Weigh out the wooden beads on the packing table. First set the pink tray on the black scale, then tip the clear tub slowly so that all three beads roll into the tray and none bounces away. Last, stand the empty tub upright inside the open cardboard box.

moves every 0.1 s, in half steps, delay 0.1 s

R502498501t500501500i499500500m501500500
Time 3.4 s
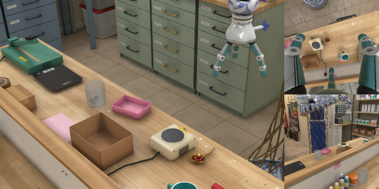C532 R568660544500600500491500400143t500418647i571541647m429541647e576592609

R496502509t500512500i490494500m510494500
R488506519
R485508524t500510499i491495499m509495499
Rt500507499i491495499m509495499
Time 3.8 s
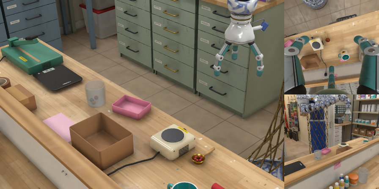C532 R566661546500600500491500400121t500431647i559534647m441534647e574594611

Rt500506500i490495500m510494500
Rt500505500i490494500m510494500
Rt500506500i489494500m511494500
Rt500507500i490494500m510494500
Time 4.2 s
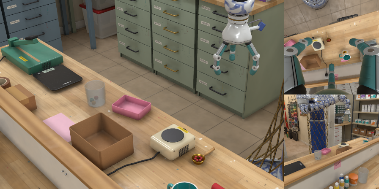C532 R566661547500600500492500400096t500439646i546527647m454527647e573595612

Rt500508500i490494500m510494500
Rt500509500i490494500m510494500
Rt500509500i490494500m510494500
R505496503t500509500i490494500m510494500
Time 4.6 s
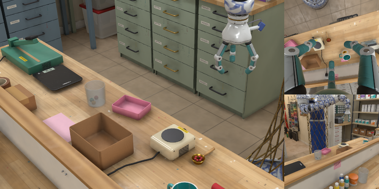C532 R566661547500600500491500400074t500449646i536521647m464521647e573595612

Rt500511500i490494500m510494500
Rt500512500i490494500m511494500
Rt500512500i489494500m511494500
Rt500512500i495497500m505497500
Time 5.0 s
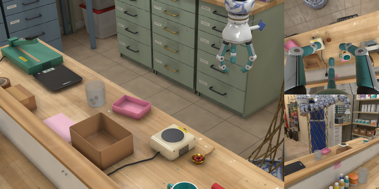C532 R566661547500600500492500400043t500465647i523513647m478513647e573595612

Rt500512500i495497500m505497500
Rt500511500
Rt500505498i490494496m510494496
Rt500504500i499499500m501500500
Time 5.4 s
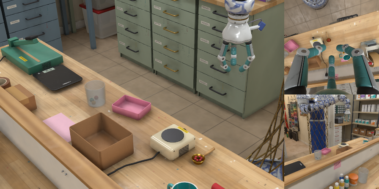C532 R566661547500600500492500400028t500476646i518510646m482510646e573595612

Rt500507498i491495496m509495496
R500500500500502500500t500501501i503502502m496502502
R500500498498504500500t500499501
R497502497499508502500
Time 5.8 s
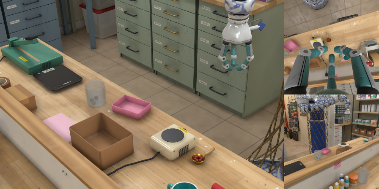C532 R566661546500600500490500400026t500478646i517510646m482510646e573595612

R495502495497512503500
R492504494497516503500
R490506492495520503500e498524499
R488508491495524503500e498532499
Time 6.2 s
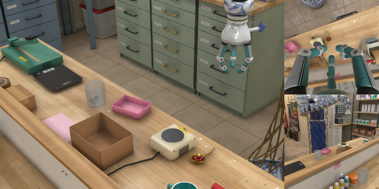C532 R565662545499600498484498401028t500478647i518511647m481511647e573595612

R485510489493528504500e499538496
R482510486493530504500e499532496
R480512484491534504500e498534499
R476514485491538504500
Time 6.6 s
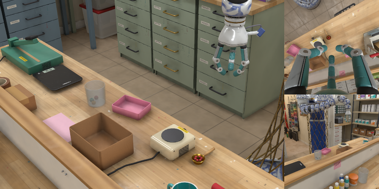C532 R561663543497600495469494405028t500478647i518511647m481511647e573600611

R472514486491542504500
R470516486489546505500
R466518487488550503500
R464522488486554503500
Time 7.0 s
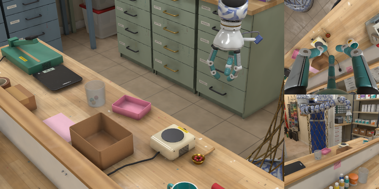C532 R556666540493599491445488417028t500478647i518511647m481511647e572604611

R460524489486556503500
R459526491484560504500
R455526494484562504500
R452528497484566504500
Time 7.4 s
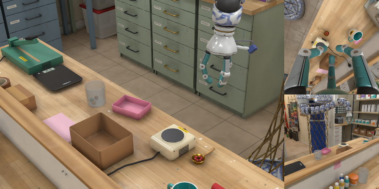C532 R549670538488598487423482439028t500478647i518511647m481511647e571610612

R449532502484568502500e517592492
R448538508484570502500
R446542515482574502500
R439544522482578502500
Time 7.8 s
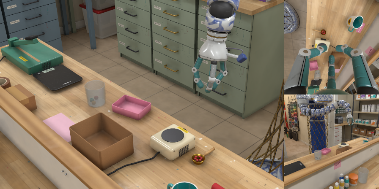C532 R541676539482597484407478472028t500478647i518511647m481511647e573622611

R441546528482578502500e515582505
R440548534482578502500e512576507
R443548538482580502500e515572511
R444550544482580502500e515572513
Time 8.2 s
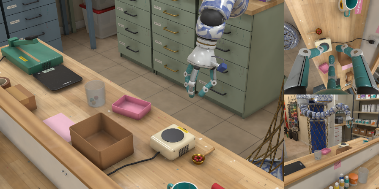C532 R531683543475595483404477514028t500478647i518511647m481511647e575634612

R446554549482580502500e515574513
R443550556481580505500e518574516
R443550564482580504500e518574516
R441554575483580506500e519576518
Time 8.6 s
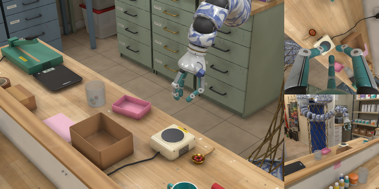C532 R523690550469594486415480549028t500478647i518511647m481511647e577645614

R437546582483580508500e517570521
R431544594484580512500e514566524
R426542607487578513500
R423534620488578517500
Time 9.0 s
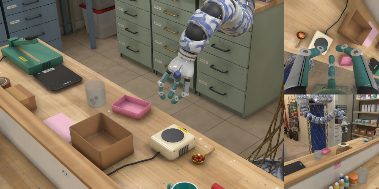C532 R513697564460591492443482581028t500478647i518511647m481511647e579655618

R422528631488576519500
R427526638490574521500e508562533
R432520641491572523500e509554531
R438516642493568524500
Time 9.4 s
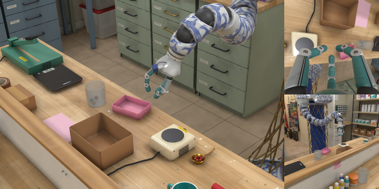C532 R501701584451587504480485597028t500478647i518511647m481511647e579665623

R448514639493564524500
R457510635495560524500e509548529
R467504631495558524500
R472504626495554522500
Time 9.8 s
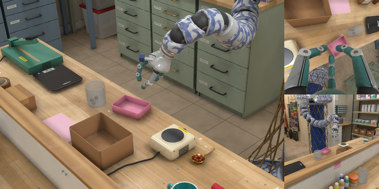C532 R493703605445581517514489598028t500478647i518511647m481511647e581673628

R480502618497548521500e508540527
R484500606496544519500e505530523
R490498597498538519500
R492496588498534517500
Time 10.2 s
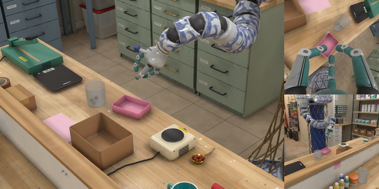C532 R490703622442576529538494592028t500478647i518511647m481511647e582678632

R496496579499530515500
R499496566499526513500
R500498553498522511500
R501498541500518510500
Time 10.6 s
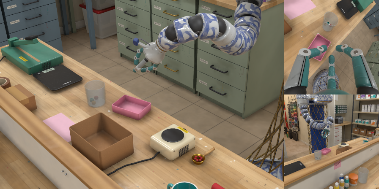C532 R489703633442573536551498586028t500478647i518511647m481511647e582682635

R501496531
Re506500501
R504498507500504502500
R503498503
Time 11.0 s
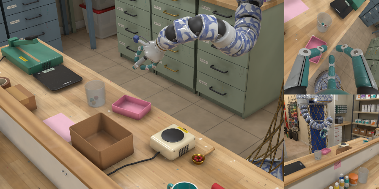C532 R489703637442571539556500583028t500478647i518511647m481511647e583683635

hold
hold
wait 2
R502506500e500506500
R502518500e500520500
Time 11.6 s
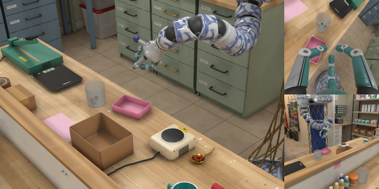C532 R489703637442571540556500583028t500478647i518511647m481511647e583683635

R502536500e500538500
R502554500e502554501
R502566500e503562503
R502566500e502564501
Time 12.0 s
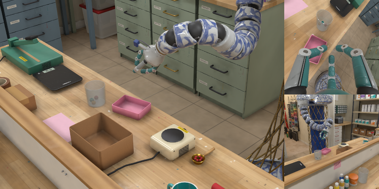C532 R489711637442571540556500583028t500478647i518511647m481511647e583689635

R502564501e502564501
R502562500e502564501
R502566500e500566502
R502564500e500566502
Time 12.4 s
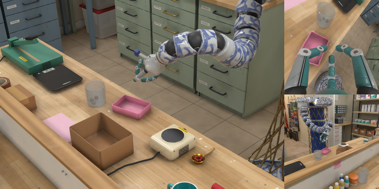C532 R489721637442571540556500583028t500478647i518511647m481511647e583699635

R502564500e500566502
R502562501e500566500
R504554501e500562498
R502540500e500548498
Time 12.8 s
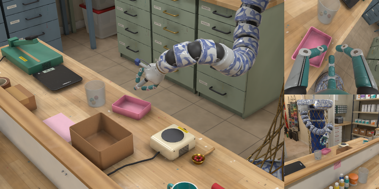C532 R489731638442571540556500583028t500478647i518511647m481511647e583709635

R502522500
hold
hold
hold
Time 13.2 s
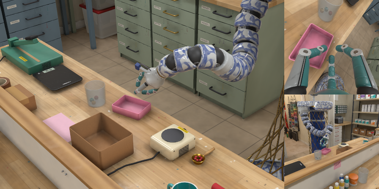C532 R489733637442571540556500583028t500478647i518511647m481511647e583712635

hold
R500506502
R500512502
R499528504
R497540505
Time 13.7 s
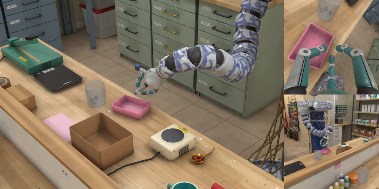C532 R489734638442571540556500583028t500478647i518511647m481511647e583713636

R497552503500498500500
R498556500e513518511
R500550498e512516509
R500540498
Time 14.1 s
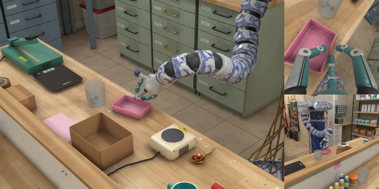C532 R488743638442571540556499583028t500478647i518511647m481511647e584717638

R499526496
R499516496
hold
hold
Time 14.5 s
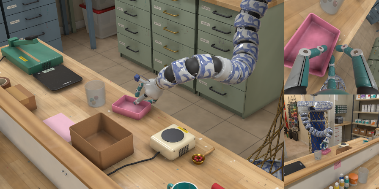C532 R488746637441571540556500583028t500478647i518511647m481511647e584718638

hold
hold
hold
hold
R502500500
R501500498m500500499
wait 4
Rt500505500i495497500m503498501
hold
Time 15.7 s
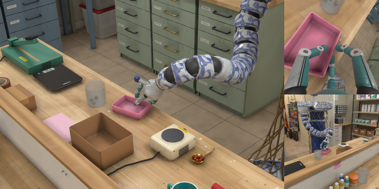C532 R487746637441571539555500583027t500479647i518510647m482511646e584718638

Rt500505500i495497500m501499501
Rt500505500i500500499m498501500
Rt500505500
Rt500505500
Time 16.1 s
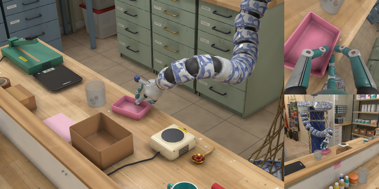C532 R487746637441571539555500583020t500485647i515509647m482510647e584718638

Rt500505500
Rt500505500
Rt500505500
Rt500502499m501499499
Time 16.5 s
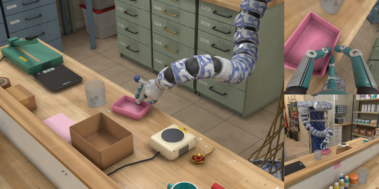C532 R487746637441571539555500583017t500491647i516509646m481511647e584718638

Rt500506496i492495496m510494496
Rt500514491i481489489m520488489
Rt500521486i473484481m527484482
Rt500521486i478484483m520486485
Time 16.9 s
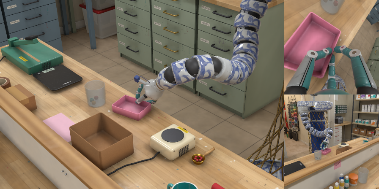C532 R487746637441571539555500583005t500493645i508508643m491508643e584718638

R502494500t500522485i486484488m513486489
R502490500t500517490i493487494m506489495
R502476501t500515491i495487495m504489496
R502462501t500516490i496486494
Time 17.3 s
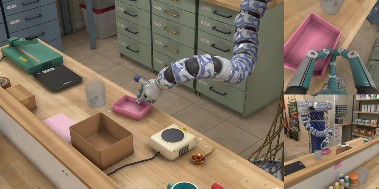C532 R487745637441571539555500583002t500493646i506508643m493508643e584718638

R502448501t500517490m504488495
R502440500
R502442500t500521487i493485492m506486493
R502452500t500523484i491484490m508484491
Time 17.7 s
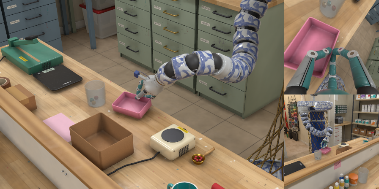C532 R487739637441571539555500583002t500492646i506506643m493508643e583714636

R502468501t500526482i488483488m510482490
Rt500524484i489482488m509482490
R502490500t500523484
R502494500m508482490
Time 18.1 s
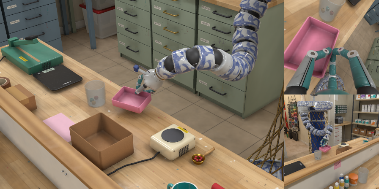C532 R487734637441571539555500583002t500492646i506506643m494508643e583712635

hold
Ri490482489m507482491
hold
R499492502t500524484i491482490m505481491
R496484507499500502500
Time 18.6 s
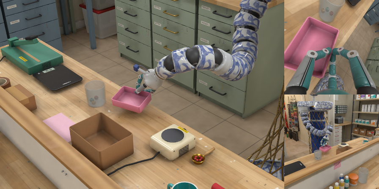C532 R487734637441571539555499583002t500492646i506506643m493507643e582711635

R485464516
R471442525497502503500t501525483i493482490m504481492
R455422537e461442501
R443410548497502503500
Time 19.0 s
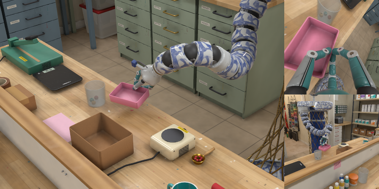C532 R483727640441571539556501583002t500492646i506506643m493507643e579708635

R430412561i494481490m503480492
R419426574497502503500
R406448583495502503500
R396468592495504505500
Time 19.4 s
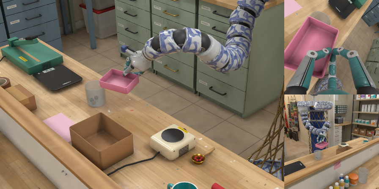C532 R472715650441571539557503582002t500492646i506505643m493507643e568699639

R389484596495502505500
R385494598495502505500
R384502601493502506500
R382506603493502506500
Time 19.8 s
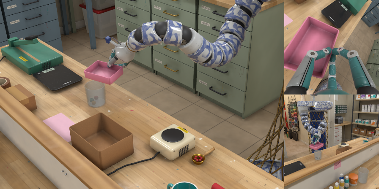C532 R452714666440571538558506581002t500492646i506505643m493507643e552698650

R384510603493502506500t501526482m502481493
R384516601493502506500
R387526598493502506500
R387534598493502506500
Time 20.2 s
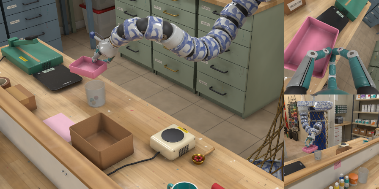C532 R436717680440570537560509580002t500492646i506505643m493507643e537697664

R389540596493502506500
R391548595493502506500
R393554595493502506500
R392558593493500506500
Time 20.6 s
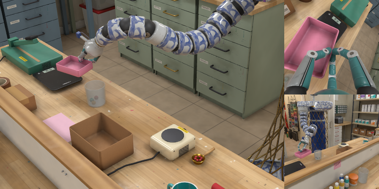C532 R417724696439570537561512578002t500492646i506505643m493507643e523697679

R399560589493500506500
R408562581493500506500t501526481
R427562564
R449566545
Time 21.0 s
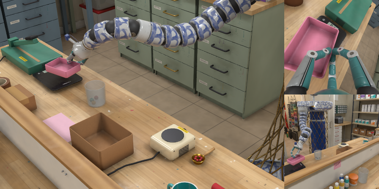C532 R404733707438570536562515577002t500492646i506505643m493507643e512696693

R470556530
R487546513
R495532503
R500522498499500502500
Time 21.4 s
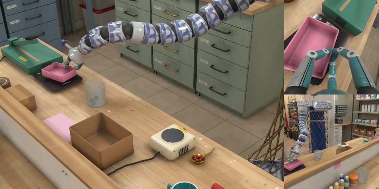C532 R400741711437570535561516577002t500492646i506505643m493507643e510698698

R501512498t501527481i494482491m501481494
hold
Rt501527481
Rt501527480
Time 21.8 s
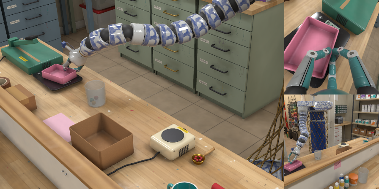C532 R400742711437569535561517577002t500492646i507505643m494507643e510698698

Rt501527480
Rt501527480
Rt501527481i493482491
R502502500t501516490i495491495m503493497
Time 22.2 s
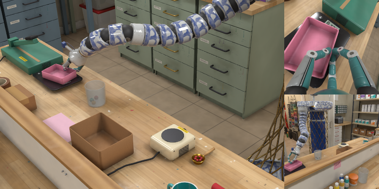C532 R400742711437569535561517577002t500492646i507505643m494507643e510699698

Rt500502499i500499500m500499500
R505502503t500498500i502501500m498501500
R505500505t500496500i503502500m496502500
R505496505t500488500i509505501m489504502
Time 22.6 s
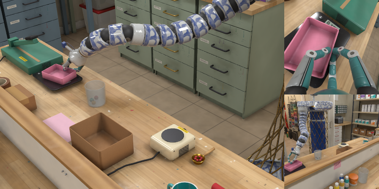C532 R400742711437569535561517577008t500488646i509507643m491509643e510699698

R505486503t500478499i522512502m475511503
R504472501t500469500i530516503m468516503
R504454499t500468501i535519502m465519502
R509438494500498500500t500470500i528515501m465519500
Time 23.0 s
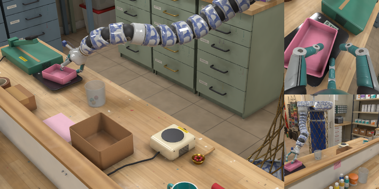C532 R401739711437569535561517577070t500457647i537522647m465522647e511698698

R516426482501492498500m468517498
R530424462503484497500m475513495
R547430436505474497500m494502498
R564442413507466496500m508495501
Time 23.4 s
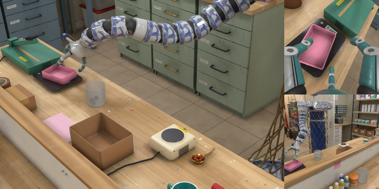C532 R405727706435570530554515583118t500438646i554531647m435537645e513696695

R577460396509460494500m512493502e568508441
R582466385509454494500
R585472380510452491500
R589476379510450491500
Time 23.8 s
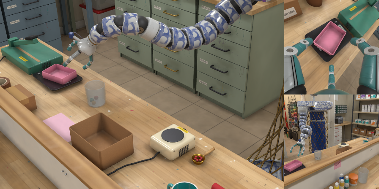C532 R417722689431571517534510594110t500437646i554531647m445532646e525698686

R590480374510450491500
R589478377510450491500
R590480374510450491500
R587480379508452492500
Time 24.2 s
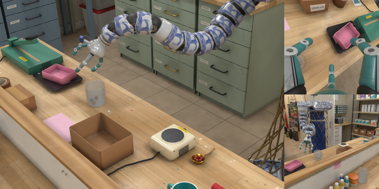C532 R428720673431573505512505599110t500437646i554531647m445531646e536697675

R581478387508456492500
R568484404507462494500
R553486426505470495500
R534490453503480497500
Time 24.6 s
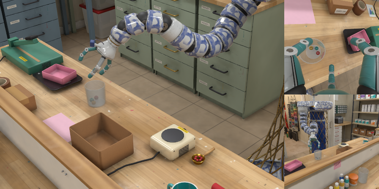C532 R439717656434575492489501599110t500437646i554531647m445531646e544695668

R520494473
hold
hold
R503498497
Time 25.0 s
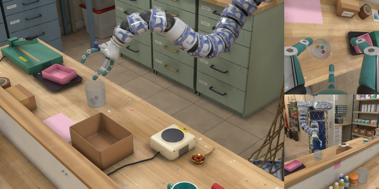C532 R441716654435575491486500599110t500437646i554531647m445531646e545695666

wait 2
Rt500500502i490494500m511494500
Rt500497501
Rt500496501i491495500
Rt500494500
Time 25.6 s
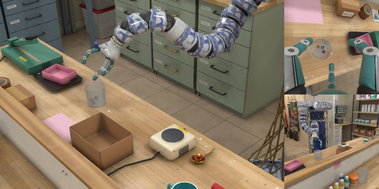C532 R441716654435575491486500599098t500436648i546526647m454526646e545694666

Rt500494500
Rt500494500
Rt500494500
Rt500494500
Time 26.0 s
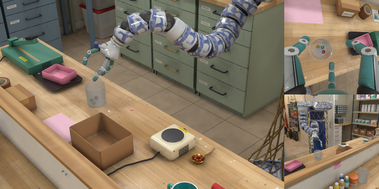C532 R441716654435575491486500599101t500427648i544525647m456525646e545694666

Rt500493499
Rt500493498
Rt500492498
Rt500493498
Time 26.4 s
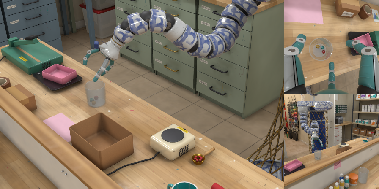C532 R441716654435575491486500599108t500416646i544525647m456525646e545694666

Rt500494498
Rt500493497
R502500500t500495498
R500504498
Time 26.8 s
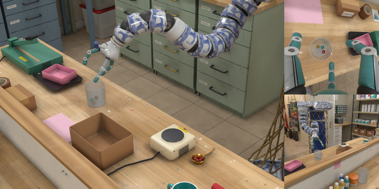C532 R441716654435575491486500599113t500409643i544525647m456525646e545694666

R500514498
R497530497t500501500
R497546497
R497564497
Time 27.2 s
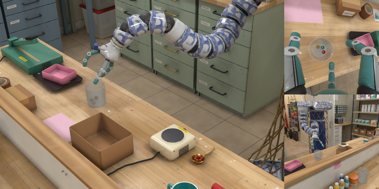C532 R440721653435575491486500599113t500409643i544525647m456525646e545697667

R499578496
R501582498
R501578498500500500500
R502564500
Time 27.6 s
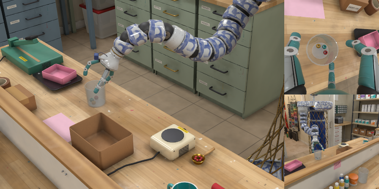C532 R440732653435575491486500599112t500409643i544525647m456525646e547704668

R502552500
R504536499
R502524500
hold
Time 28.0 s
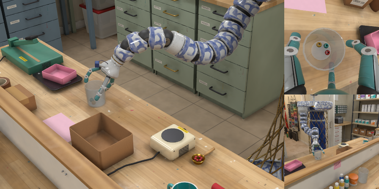C532 R440739653435576491486500599112t500409643i544525647m456525646e548708669

hold
hold
hold
hold
Rt500510503i489494500m510494501
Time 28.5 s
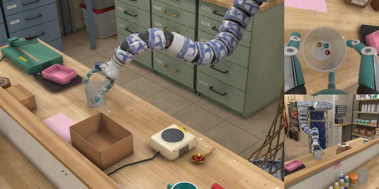C532 R440739653435575491486500599112t500410643i543525647m456525646e548708670

Ri490494501m509495502
Rt500510502i490495501m509495501
Rt500510501i491495500m510495500
Rt500511501i490494500m510494500
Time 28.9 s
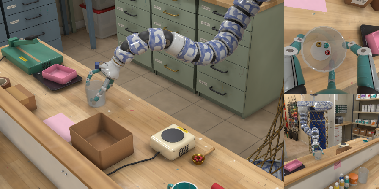C532 R440739653435575491486500599084t500424646i531519648m468519648e548708670

Rt500512500i490494499m510494499
Rt500515500i490493498m510493499
Rt500519500i490492498m510492498
Rt500520502i491492498
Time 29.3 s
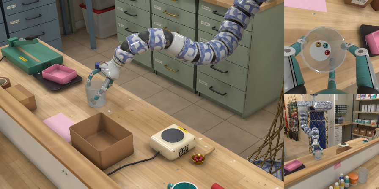C532 R440739653435576491486500599079t500430645i530520649m470520649e548708670

Rt500519504m508491498
Rt500513505
Rt500510505i491490498m507489498
hold
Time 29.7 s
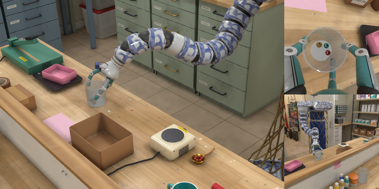C532 R440739653435576491486500599080t500429648i530521649m470521649e548708670

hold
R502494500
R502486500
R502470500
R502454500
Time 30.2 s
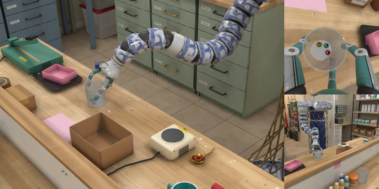C532 R440738653435576491486500599080t500429648i529521650m469520649e548707669

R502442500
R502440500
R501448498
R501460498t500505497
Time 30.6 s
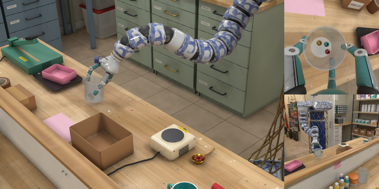C532 R440730653435576491486500599076t500429648i528522650m474517649e546703668

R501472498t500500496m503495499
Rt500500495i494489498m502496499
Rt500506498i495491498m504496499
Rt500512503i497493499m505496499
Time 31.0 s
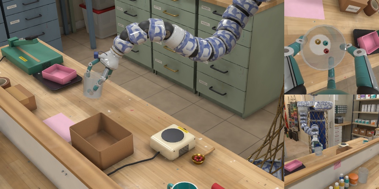C532 R440727653435576491486500599074t500425642i526518649m475513648e546701668

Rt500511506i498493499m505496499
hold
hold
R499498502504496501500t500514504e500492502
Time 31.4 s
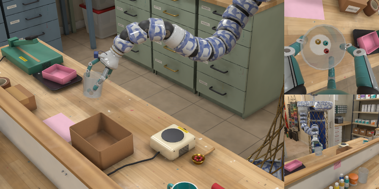C532 R440727653435576491486500599074t500426645i527519650m476514648e546701668

R494496508509490502500t500518504
R485492516517478504500t500521504m503495499
R476486522524466505500t500522502
R467484528532456507500t500522501m502492498
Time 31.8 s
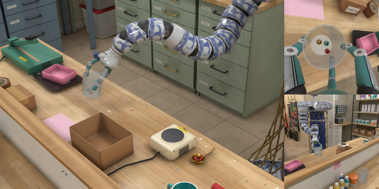C532 R439726654435575491480495598074t500430647i528521650m476517649e545700669

R459482536539448507500
R456482539543442509500
R455480543545440510500
R454478541545438510500
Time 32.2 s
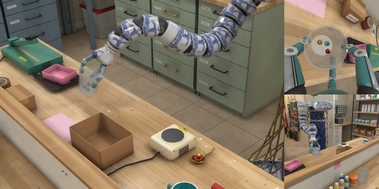C532 R432724659435575488456475586074t500432647i528523650m476518649e538698676

R454476541545440510500
R452476542545440510500
R454478541545438510500
R454480541545438510500
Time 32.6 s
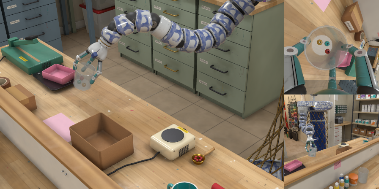C532 R425721666435575486434454560074t500432647i528523650m476518649e530694685

R454480541545438510500
R454478541545438510500
R454476541545438508500
R454478541545438508500
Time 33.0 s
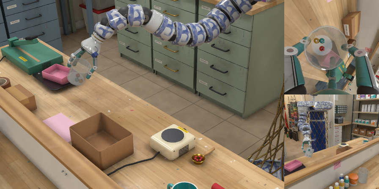C532 R417719672436575484423440524074t500432647i528523650m476518649e523689695

R454478541545440508500
R454478541545440510500e447438588
R454476541545440510500
R455480543545440510500
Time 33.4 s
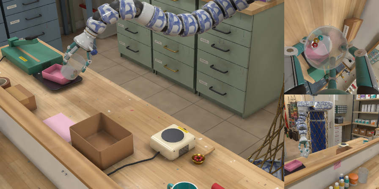C532 R410716678438577482425436484074t500432647i528523650m476518649e514681707

R455480543545440508500e443434575
R457486543545440508500e448450557
R456486541545440508500e448460541
R454490541545440510500e448468533
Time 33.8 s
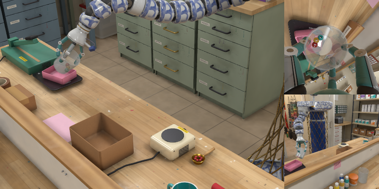C532 R403714684440578482438441447074t500432647i528523650m476518649e507672716

R454492539545438510500e449466528
R454496539545438510500e450466524
R454502539545440510500e454462521
R453504536544444512500e457452520
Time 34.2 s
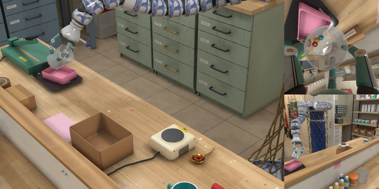C532 R396713691443580482463455419074t500432647i528523650m476518649e499667721

R450502532542450515500e461448511
R450506522536460521500
R448510514527472527500
R450514505520484534500
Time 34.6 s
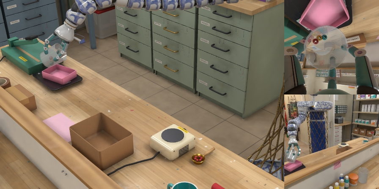C532 R388715696441579483489471405074t500432647i528523650m476518649e494661722

R454520498513492538500
R465524492508496541500
R475524489506498542500
R488522491504500542500
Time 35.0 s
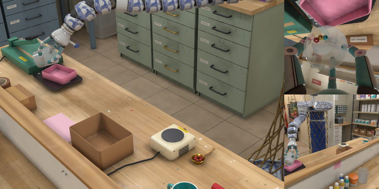C532 R380717696428568485499477403074t500432647i528523650m476518649e497672721

R498524492503502540500
R507520494503502538500
R515522494502502534500
R518518496501502533500
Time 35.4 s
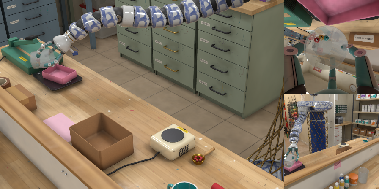C532 R379721695417553486503480402074t500432647i528523650m476518649e504690718

R518512496501502531500
R519510495500502529500
R518502496502500528500
R518502496502500526500
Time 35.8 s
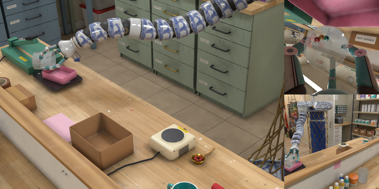C532 R380722695409540487506481402074t500432647i528523650m476518649e511703715

R518506496501500522500
R514500497501500522500
R514496497501502520500
R514498497503502520500
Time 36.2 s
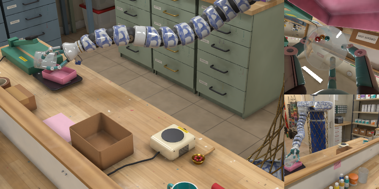C532 R382722695405530487508483402074t500432647i528523650m476518649e515710714

R513498495502500518500
R512496497502500518500
R512498497502500516500
R510496498502500516500
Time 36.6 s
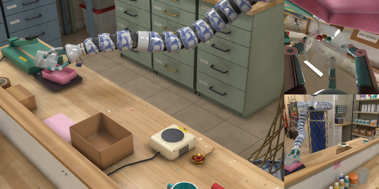C532 R384722695403520487510485402074t500432647i528523650m476518649e518716712

R510496498502500516500
R510500498502500516500
R512500497502500516500
R512500497502500516500
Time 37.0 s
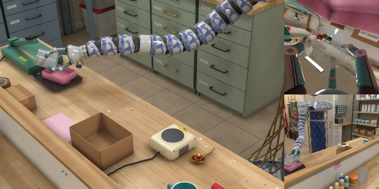C532 R385722694402513487511486402074t500432647i528523650m476518649e521719712

R512500497502500516500
R510502498501500514500
R510500498501500514500
R510498500501500514500
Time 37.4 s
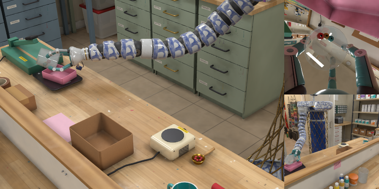C532 R386722694401505488512488401074t500432647i528523650m476518649e522723712

R510500500501500514500
R510500500501502514500
R510496498501500514500
hold
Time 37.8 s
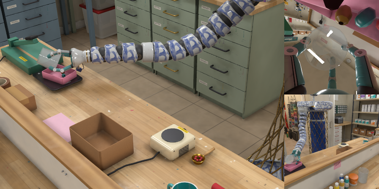C532 R387723694401500488512489401074t500432647i528523650m476518649e523728712

R508492498500500508500
hold
R506494499
R504496501500502502500
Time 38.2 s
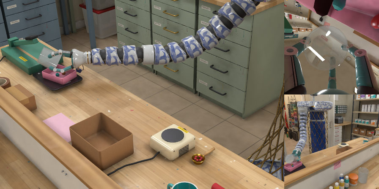C532 R388722694401496487513490401074t500432647i528523650m476518649e524729712

R504496499
hold
hold
hold
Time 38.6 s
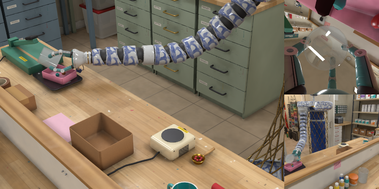C532 R388722694401496487513490401074t500432647i528523650m476518649e524729712

hold
R505492503
R507482504
R511464504498502500500
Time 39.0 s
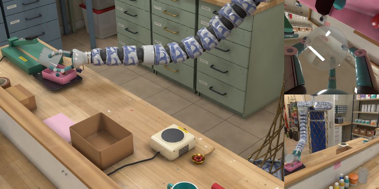C532 R388722694401496488513490401074t500432647i528523650m476518649e524729712

R519450494493504496500
R531442466485508489500
R542440435473512482500
R554450403461520472500
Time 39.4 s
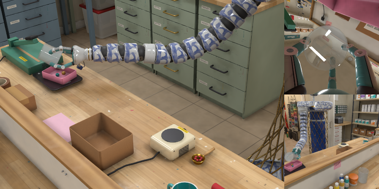C532 R391715691400500491509483402074t500432647i528523650m476518649e526728708

R562452385451526464500
R568460367443532460500
R572462358441534458500
R573466354441536456500
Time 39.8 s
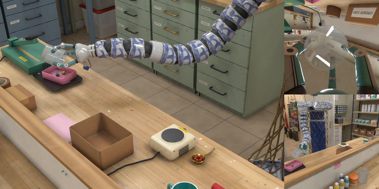C532 R400709673402518501491458410074t500432647i528523650m476518649e531719687

R572466352441536456500
R572462352440534454500
R572464350440534454500
R572466352440534454500
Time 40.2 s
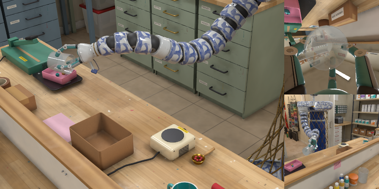C532 R410705652409541508466437430074t500432647i528523650m476518649e532703667

R570464350440534454500e479366400
R572466352440532454500e476366415
R569460355440532454500e471360429
R571464354440532454500
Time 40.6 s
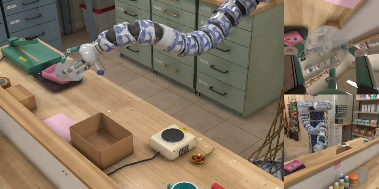C532 R421701629422562506441430459074t500432647i528523650m476518649e530684653

R569466355440532454500
R569464357440530454500
R570468359440530452500
R568464361440530454500
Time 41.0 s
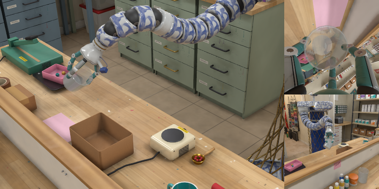C532 R430698609436577497424437488074t500432647i528523650m476518649e525664646

R570468361440530454500
R573466362438530455500
R571466364438530455500
R566472376443528458500
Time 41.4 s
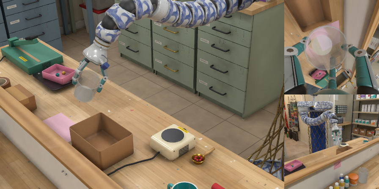C532 R441694587454586481412457518074t500432647i528523650m476518649e522647643

R556472386448524463500
R542480408461518472500
R528484436471514480500e500446482
R515488460
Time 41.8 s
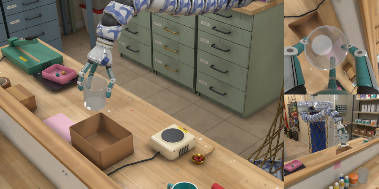C532 R449690570467587464409480537074t500432647i528523650m476518649e522635640

R509496484490504494500
hold
hold
hold
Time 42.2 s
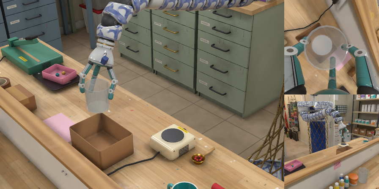C532 R450690567469586460410486540074t500432647i528523650m476518649e522634639

hold
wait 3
R502496501
hold
hold
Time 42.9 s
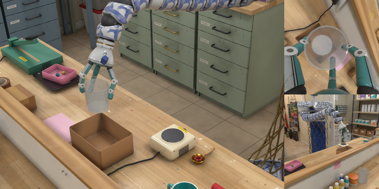C532 R450690567469586460410486540074t500432647i528523650m476518649e522634639

R502500501
R502512501e499512502
R502532501e499530502
R502552501e499552502
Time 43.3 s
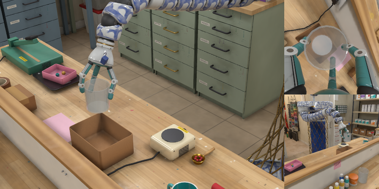C532 R450691567469586460410486540074t500432647i528523650m476518649e522636639

R502566501e499568502
R502568501e499570502
R502566501e499566502
R502564501e500564500
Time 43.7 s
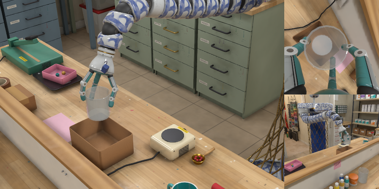C532 R450700567469586460410486540074t500432647i528523650m476518649e522646640

R502556501e500554500
R504542501e500538500
Re500518500
hold
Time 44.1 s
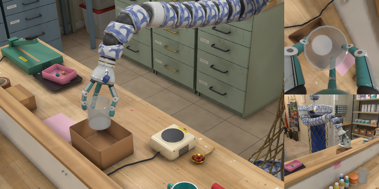C532 R450709567469586460410486540074t500432647i528523650m476518649e522654639

R502500501
hold
hold
R503502503500502498500
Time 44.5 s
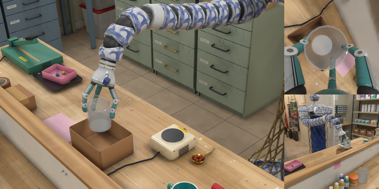C532 R450710567469586460410486540074t500432647i528523650m476518649e522654639

R501510506500504498500
R500528508499508496500
R500546510499510494500
R501564512497510495500
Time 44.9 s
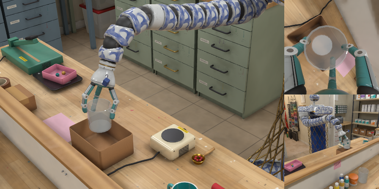C532 R450712567469586460410487542074t500432647i528523650m476518649e521656640

R500578510497508495500
R502590508
R501592506500504498500
R503584503
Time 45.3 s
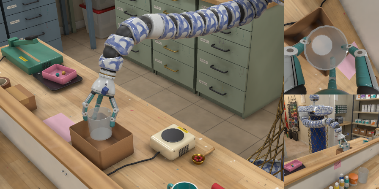C532 R450723568470587460412491546074t500432647i528523650m476518649e521668640

R502574501
R502556501
R502538501
R502522501
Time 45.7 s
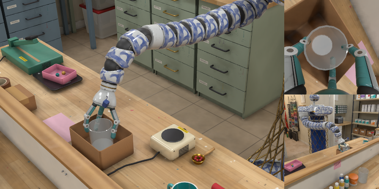C532 R450735569470587461412491547074t500432647i528523650m476518649e521675640

R502512501
hold
hold
hold
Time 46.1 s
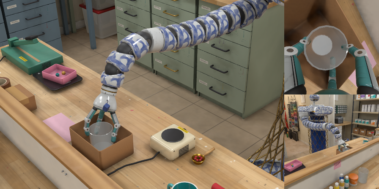C532 R450737569470587461412491547074t500432647i528523650m476518649e521677640

hold
Rt500496501i511506500m490506501
Rt500497501
Rt500497501i512507500m489506500
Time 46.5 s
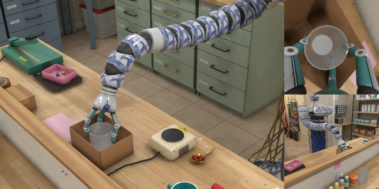C532 R450737569470587461412491547085t500430648i534527650m470521650e521677640

Rt500494499i506503499m491505499
Rt500492499i501497498m494501498
Rt500492498i500495498m497499498
Rt500494499i500495498m499498498
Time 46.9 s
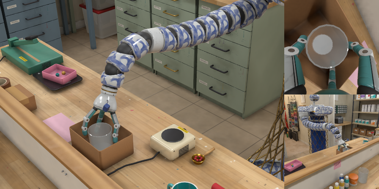C532 R450737569470587461412491547098t500421646i539526648m462524648e521677640

Ri500497498
Ri500498499
hold
Ri500499500
hold
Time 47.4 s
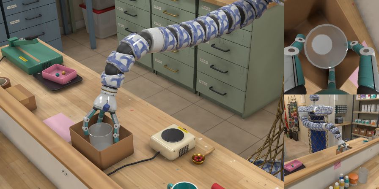C532 R450737569470587461412491547099t500418646i539523647m462523647e521677640

hold
R502494501t500501500
R502488501
R502474501
R502456500
R502434500
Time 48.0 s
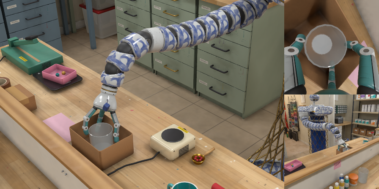C532 R450735569470587461412491547098t500420646i539523647m462523647e521675640

R502416501
R503404503
R505398505
R515402513
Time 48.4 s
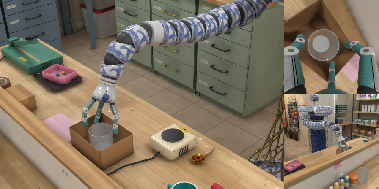C532 R450723569469587460412490547098t500420646i539523647m462523647e521667641

R526410523
R538418532
R549426542
R556430549e513512540
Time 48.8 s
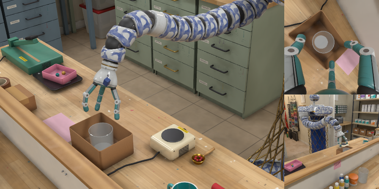C532 R453710572469587461412490547098t500420646i539523647m462523647e523668643

R561438552
R559444550
R553450543
R535464529
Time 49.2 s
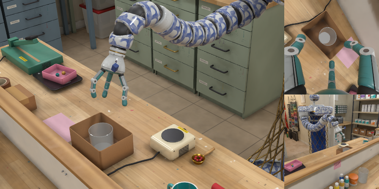C532 R462699580469586460412490547098t500419646i539523647m462523647e526671647

R520484516
R510492508
hold
hold
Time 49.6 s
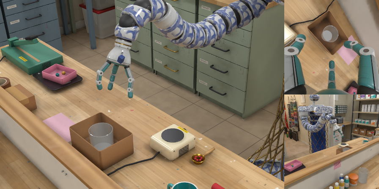C532 R464697582469587461412490547098t500420646i539523647m462523647e527670648

hold
R502500500
hold
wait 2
R502498500
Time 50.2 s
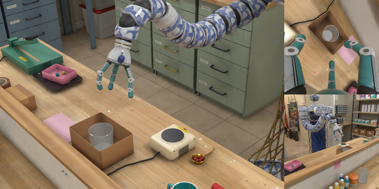C532 R465697582470587461412491547098t500420646i539523647m462523647e527670648

hold
hold
hold
R502500500
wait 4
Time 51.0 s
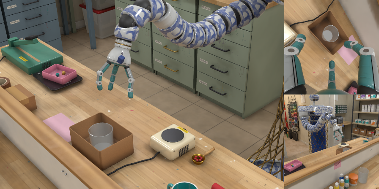C532 R464698582470587461412491547098t500420646i539523647m462523647e527670648

hold
hold
hold
hold
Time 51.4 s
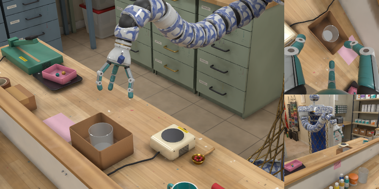C532 R464698582470587461412491547098t500420646i539523647m462523647e527670648

hold
hold
hold
hold
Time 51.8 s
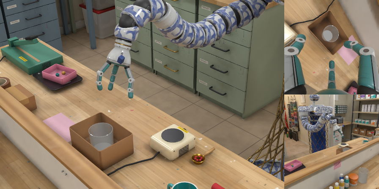C532 R464698582470587461412491547098t500420646i539523647m462523647e527670648

done
